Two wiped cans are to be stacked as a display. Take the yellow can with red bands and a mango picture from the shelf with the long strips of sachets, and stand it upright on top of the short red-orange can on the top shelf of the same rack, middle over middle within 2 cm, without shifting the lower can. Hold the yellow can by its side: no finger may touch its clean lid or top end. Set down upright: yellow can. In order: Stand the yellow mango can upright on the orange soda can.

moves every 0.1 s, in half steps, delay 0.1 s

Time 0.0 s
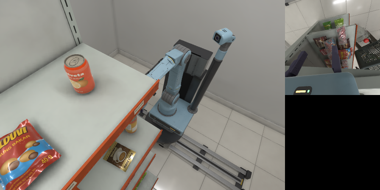C553 R502698373500600500582500443072e557643434

hold
R500496500500496503500
R501488498500488507500
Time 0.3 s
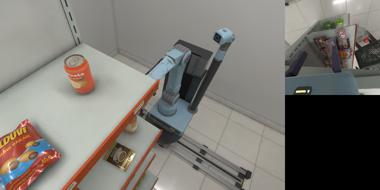C553 R502698373499600500582500443072e557643434

R504478495499480514500
R505470494500474520500
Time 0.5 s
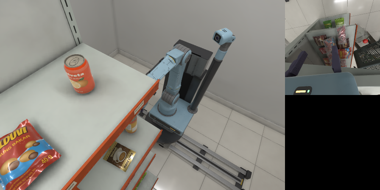C553 R503697373496600499585503448072e558643434

R510462490502466524500
R514458488504460528500
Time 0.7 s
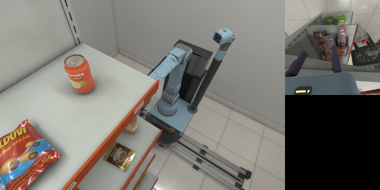C553 R503693372488599499590511458072e560643436

R518458486506456532500
R521458483508456532500
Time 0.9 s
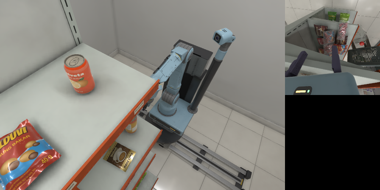C553 R505688371477597498594522472072e562643438

R522460481513456533500
R523462480514458534500
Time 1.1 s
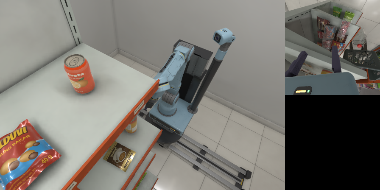C553 R507684369466594497593534489072e564643441

R525462477516458535500
R525466477519460535500
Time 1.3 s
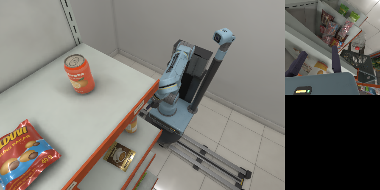C553 R511678366451587495587549511072e566644443

R525470477522462534500
R524470478524462534500
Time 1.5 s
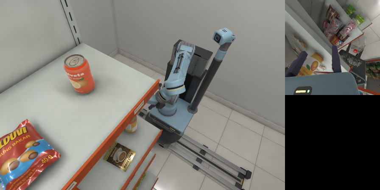C553 R513676364444582495580556523072e566644443

R521472476527464534500
R520474477527468534500
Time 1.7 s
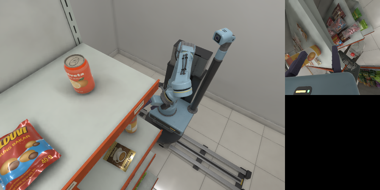C553 R515672361434575494567562540072e567644443

R518476476529470535500
R515478477532470534500
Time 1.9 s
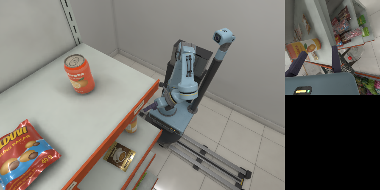C553 R518669359426567493554565554072e567644443

R511482476534472534500
R507482478535474537500
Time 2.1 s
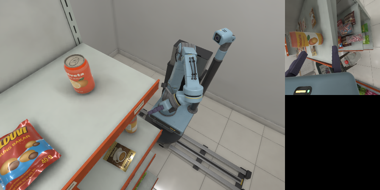C553 R519667356419558492538563567072e567644441

R501484478536478535500
R496486479538480536500
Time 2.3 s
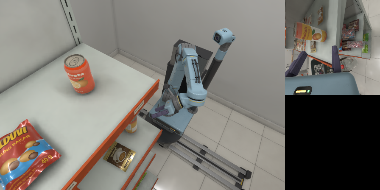C553 R520665354412547491523558578072e566643440

R489488481539482538500
R482488484540486536500
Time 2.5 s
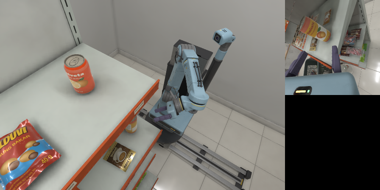C553 R519664351407536491510547588072e566643438

R475492483540488536500
R469494484539490535500
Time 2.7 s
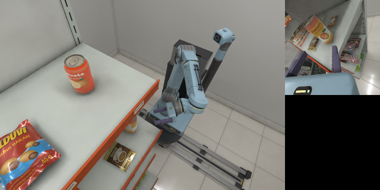C553 R517662349403525491500534594072e565643436

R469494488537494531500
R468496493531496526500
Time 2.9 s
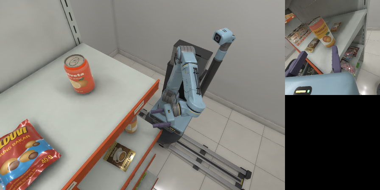C553 R513662348401513491493519598072e564643434

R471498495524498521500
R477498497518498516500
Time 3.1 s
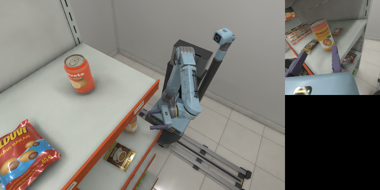C553 R510661347401505491491507599072e563643432

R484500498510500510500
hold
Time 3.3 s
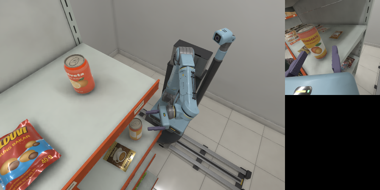C553 R508661347400501490490501600072e562643431

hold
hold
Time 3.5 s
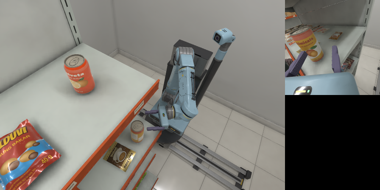C553 R507661347400500491491500600072e562643431

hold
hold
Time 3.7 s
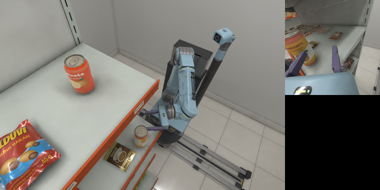C553 R507661347400500491491500600072e562643431

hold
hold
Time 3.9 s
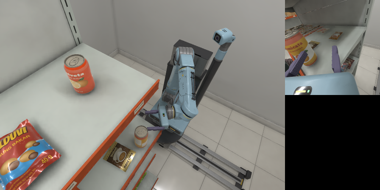C553 R507661347400500491491500600072e562643431

hold
R510500490
R519498479
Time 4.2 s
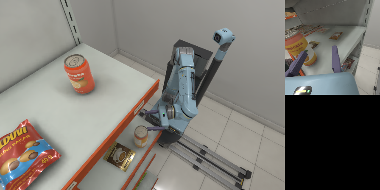C553 R507661347400500491491500600072e562643430

R520500460
R520500447
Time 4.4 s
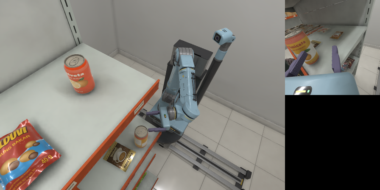C553 R509661345400500491491500600072e561644429

R515500441
R511498446
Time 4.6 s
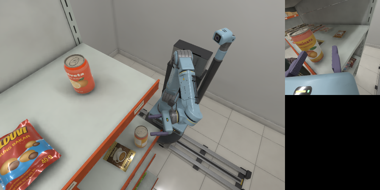C553 R511661339400500491491500600072e559644423

R508500453
R506500466
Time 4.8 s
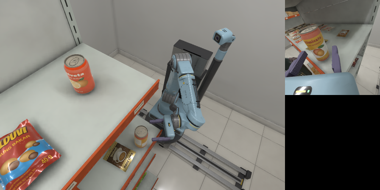C553 R513661333400500491491500600072e556645417

R502498484
hold
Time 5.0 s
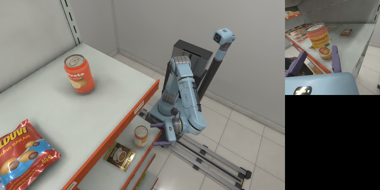C553 R513661329400500491491500600072e555646413

hold
hold
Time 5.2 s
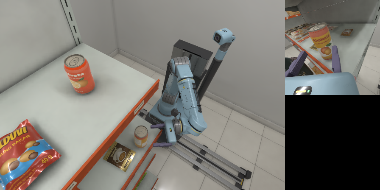C553 R513661329400500491491500600072e555646413

R487508500
R476514499
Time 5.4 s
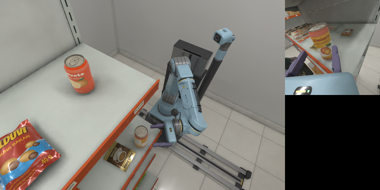C553 R513661329400500491491500600072e555646413

R460514497
R451508495
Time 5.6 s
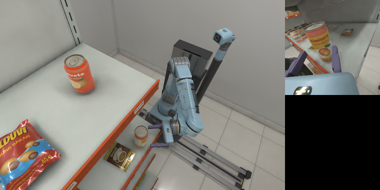C553 R509663328400500491491500600072e554646413

R447504497
R452500496
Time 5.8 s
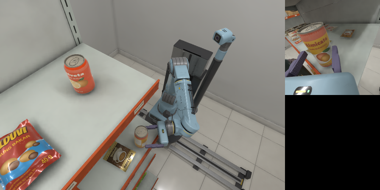C553 R504663328400500491491500600072e553646412

R461500495
R471500495
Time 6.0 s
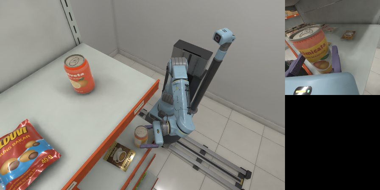C553 R499663328400500491491500600072e551647412

R486500495
R496500492500498500460
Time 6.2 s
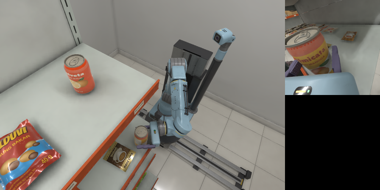C553 R496663327400500491491500600072e550647412

R499500492500498500460
R498498496500500500460
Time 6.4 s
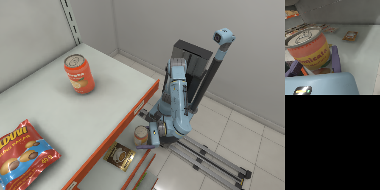C553 R496663326400500490490500600066e550647411

R500498500500500500460
R500498500500500500490
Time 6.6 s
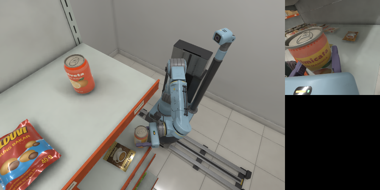C553 R496663326400500491491500600058e550647411

R500498500500500500490
R500498500500500500490
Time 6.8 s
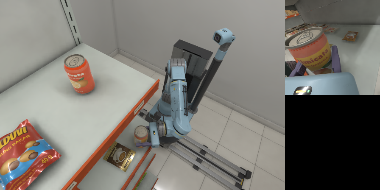C553 R496663326400500490490500600058e550647411

hold
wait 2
R503486500
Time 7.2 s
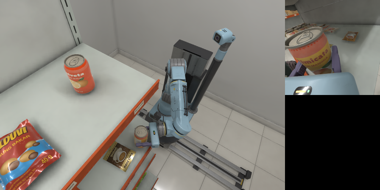C553 R496663326400500490490500600058e550647411

R507474500
R523468503
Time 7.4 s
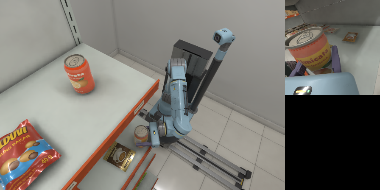C553 R496661326400500491491500600058e550647411

R542466504
R561464506
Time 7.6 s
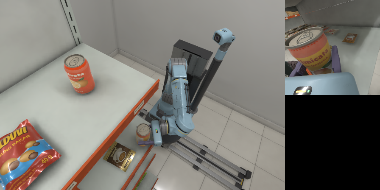C553 R499658326400500490490500600058e551647412

R568460507
R562444508
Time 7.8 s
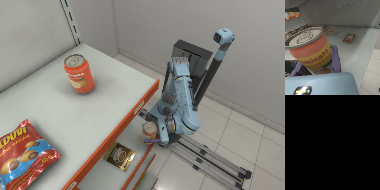C553 R506654327400500490490500600058e553646413

R549424505
R533412503
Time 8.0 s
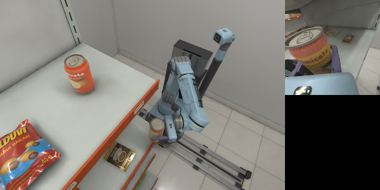C553 R513647328400500490490500600058e555646414

R520410500
R510412500
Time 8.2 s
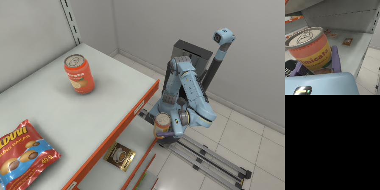C553 R516638328400501490490500600058e556646413

R506418499
R502430501
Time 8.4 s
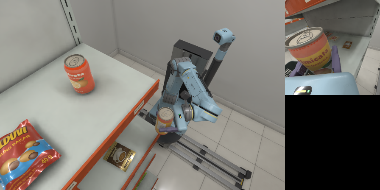C553 R517628328400501491491500600058e557646412

R500444500
R500456500
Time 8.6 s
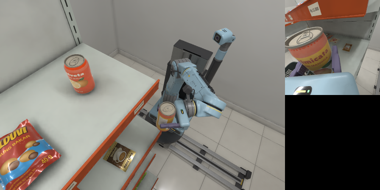C553 R517621328400501491491500600058e557647410

R500470500
R500482500
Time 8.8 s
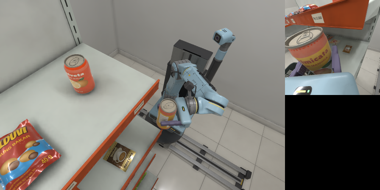C553 R517617328400500491491500600058e557647408

hold
hold
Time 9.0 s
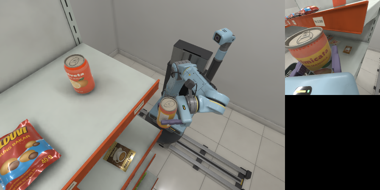C553 R517616328400500491491500600058e557648407

hold
R500498500
R500490500e493492500
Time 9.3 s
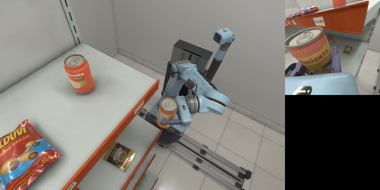C553 R517616328400500491491500600058e557648407

R500480500e493480500
R499470502e499468502
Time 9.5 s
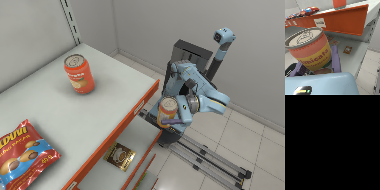C553 R517614328400500490490500600058e556647407

R502462501e502462501
R502452501e500460497
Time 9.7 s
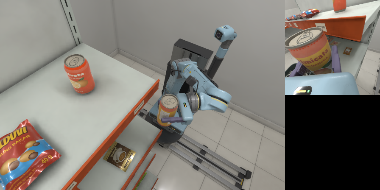C553 R517611328400500491491500600058e556644407

R500444500e500460493
R500450500e501460496
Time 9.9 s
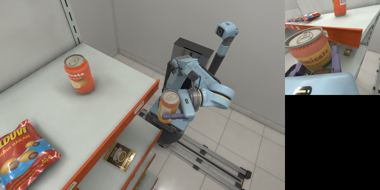C553 R517605328400500491491500600058e556639406

R502458501e500460500
R499460502e499460502
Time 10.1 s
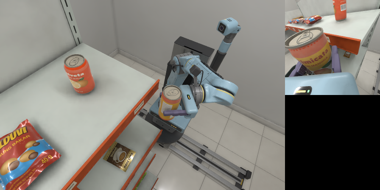C553 R517600328400500491491500600058e556635406

R500458500e500460500
R500460500e500460500
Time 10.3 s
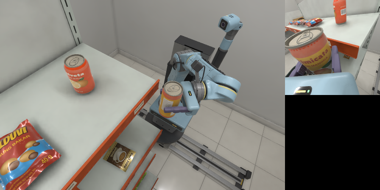C553 R517594328400500491491500600058e556628406

R500460500e500460500
R500460500e500460500
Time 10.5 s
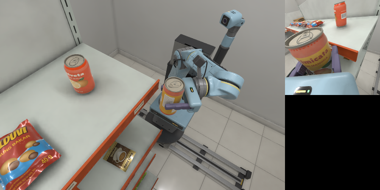C553 R517591328400500491491500600058e556626406

R502460501e500458500
R500460500e500458500
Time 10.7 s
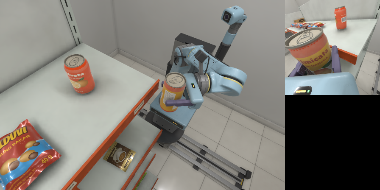C553 R517586328400500491491500600058e556620406

R499456502e500458500
R500456500e500458500
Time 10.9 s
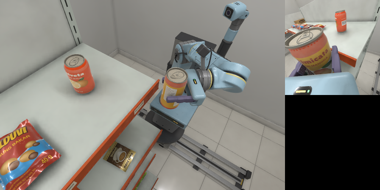C553 R517582328400500491491500600058e556617406

R500458500e500458500
R500458500e500458500
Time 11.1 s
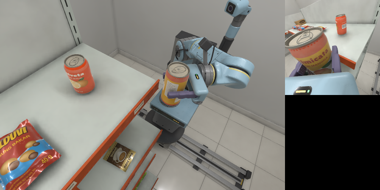C553 R517577328400500491491500600058e556613406

R500458500e500460500
R502456501e500460500
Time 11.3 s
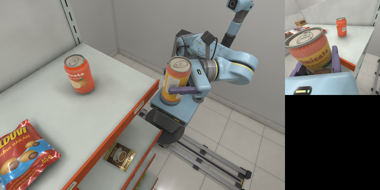C553 R517573328400500491491500600058e556608406

R500460500e500460500
R500460500e500460500
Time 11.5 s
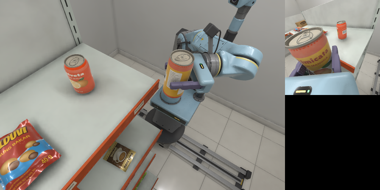C553 R517568328400500491491500600058e556604406

R500460500e500458500
R502464501e499458504
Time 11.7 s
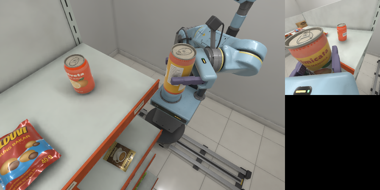C553 R517564328400500491491500600058e556599406

R500474500e500460507
R500484500e499474504
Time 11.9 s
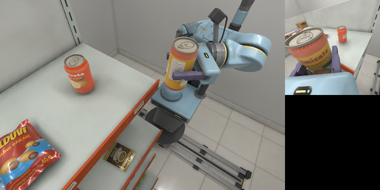C553 R517561328400500491491500600058e556595406

hold
hold
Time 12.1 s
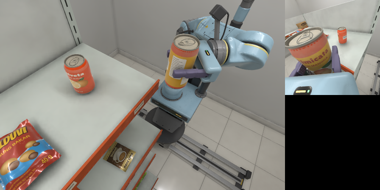C553 R517560328400500490490500600058e556591407

hold
hold
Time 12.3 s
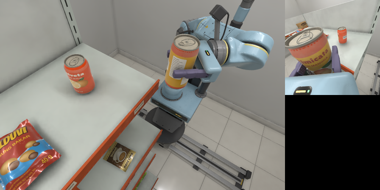C553 R517560328400500491491500600058e556591407

R488494503
R474492505
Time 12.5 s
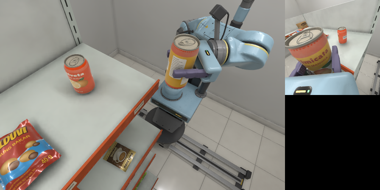C553 R517560328400500490490500600058e556591407

R461490508
R455488509
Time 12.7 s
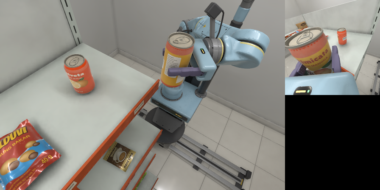C553 R513559329400500491491500600058e555591407

R443484512
R432482513
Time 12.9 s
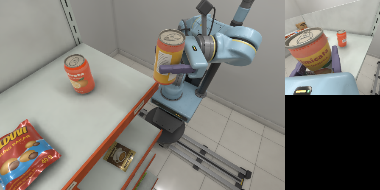C553 R508557330400500491491500600058e554591408

R423480514
R416480514
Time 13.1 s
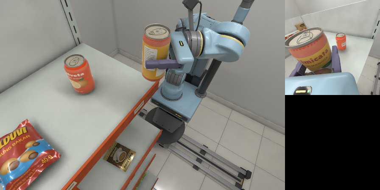C553 R498555332400500491491500600058e551591409

R409480516
R409482516
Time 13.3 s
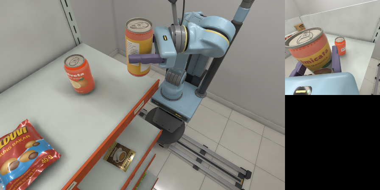C553 R490553333400500491491500600058e550591409

R408482518
R409484516
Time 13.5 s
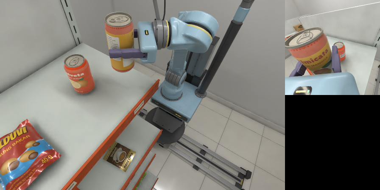C553 R480551335400500491491500600058e547592409

R412486516
R415490515
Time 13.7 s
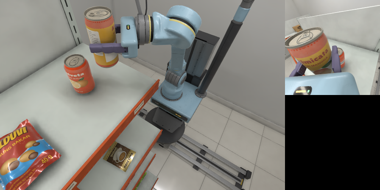C553 R470550337400500491491500600058e543593408

R423494514e457514490
R432498513
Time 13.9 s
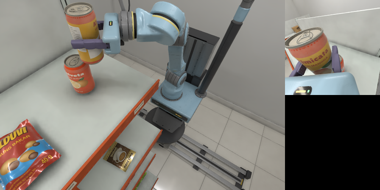C553 R461549338400500491491500600058e539594406

R443504512
R455508509
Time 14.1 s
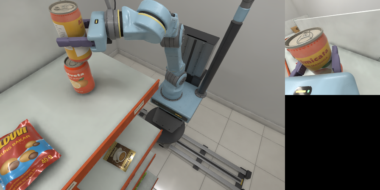C553 R454549340400500491491500600058e534595405

R471514505
R485518503
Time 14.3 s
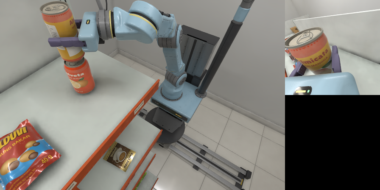C553 R450550341400500491491500600058e532596405

R496510502
R499502502498500499500
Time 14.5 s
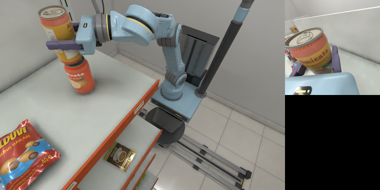C553 R448552341400500491491499600058e531596407

hold
hold
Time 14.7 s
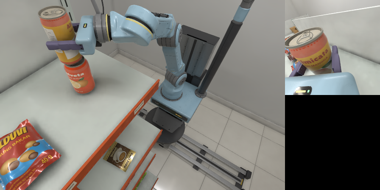C553 R448553341400500491491500600058e531596407

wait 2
R502500501
R502504501
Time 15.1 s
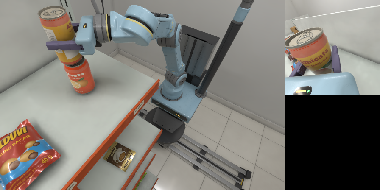C553 R448553341400500491491500600058e531596407

R502504501
R500504500
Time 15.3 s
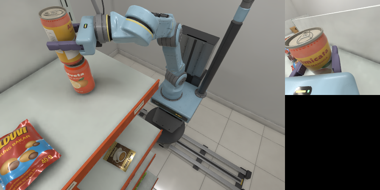C553 R448553341400500491491500600058e532596407

R500504500
R500504500
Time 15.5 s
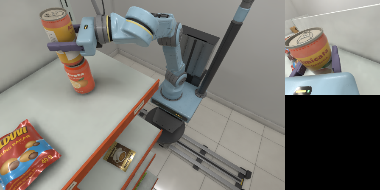C553 R448554341400500491491500600058e532595408

R502504501
R502504501
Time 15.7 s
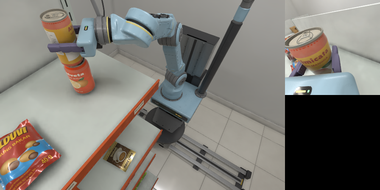C553 R448554341400500491491500600058e532595408

R500498500
hold
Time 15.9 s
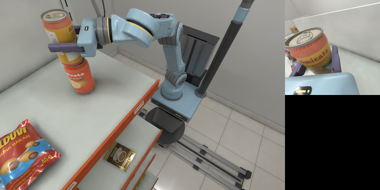C553 R449554341400499491491501600058e532595408

hold
hold
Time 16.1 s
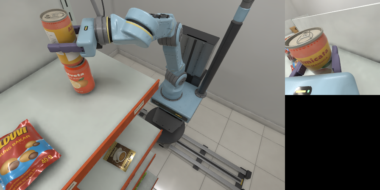C553 R448554341400500491491500600058e532595408

hold
hold
R502500501500500500515
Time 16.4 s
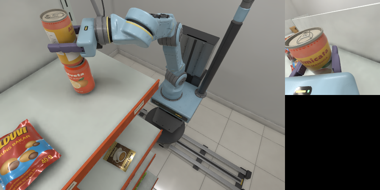C553 R448554341400500491491500600058e532595408

hold
R499500502
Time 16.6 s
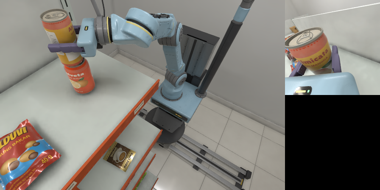C553 R449554341400500491491500600060e532595408

hold
hold
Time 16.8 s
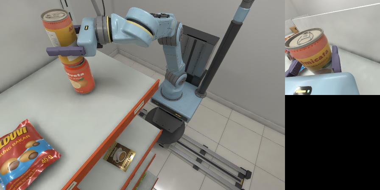C553 R448554341400500491491500600072e532595408

R502500504
R505500509
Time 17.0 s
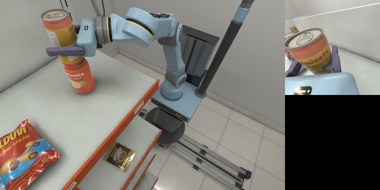C553 R448554341400500491491500600072e532595408

R519500512
R533500510
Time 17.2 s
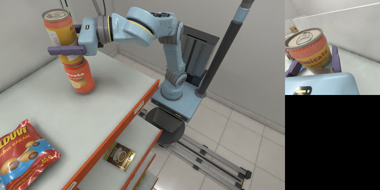C553 R449554342400500491491500600072e533595409

R548500507
R556500505
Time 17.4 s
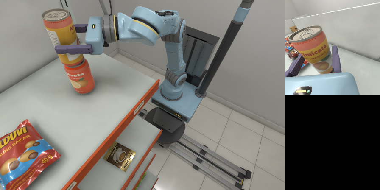C553 R454554343400500491491500600072e536593412

R565500507
R570500508
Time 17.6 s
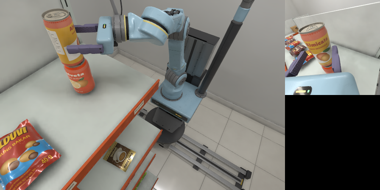C553 R460554344400500491491500600072e540592414

R565498507
R555500504
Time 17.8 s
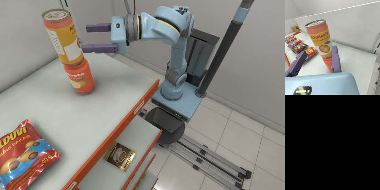C553 R468554345400500490490500600072e545590417

R545500504
R535500504
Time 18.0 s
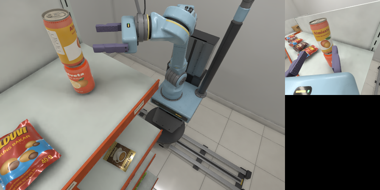C553 R475554345400500491491500600072e549589420

R519500502
hold
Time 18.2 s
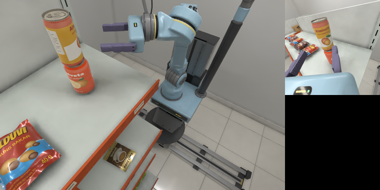C553 R477554346400500491491500600072e550589420

hold
hold
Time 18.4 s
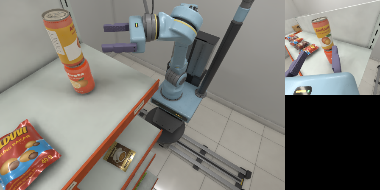C553 R477554345400500491491500600072e550589420

hold
hold
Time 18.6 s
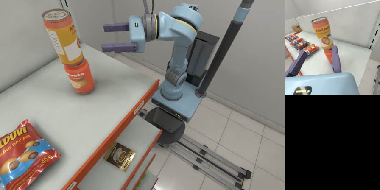C553 R477554345400500491491500600072e550589420

hold
hold
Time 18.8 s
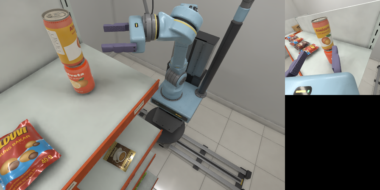C553 R477554345400500491491500600072e550589420

hold
hold
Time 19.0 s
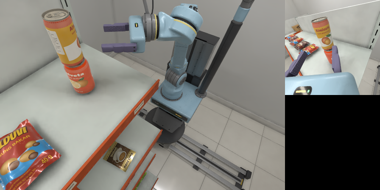C553 R477554345400500491491500600072e550589420

done
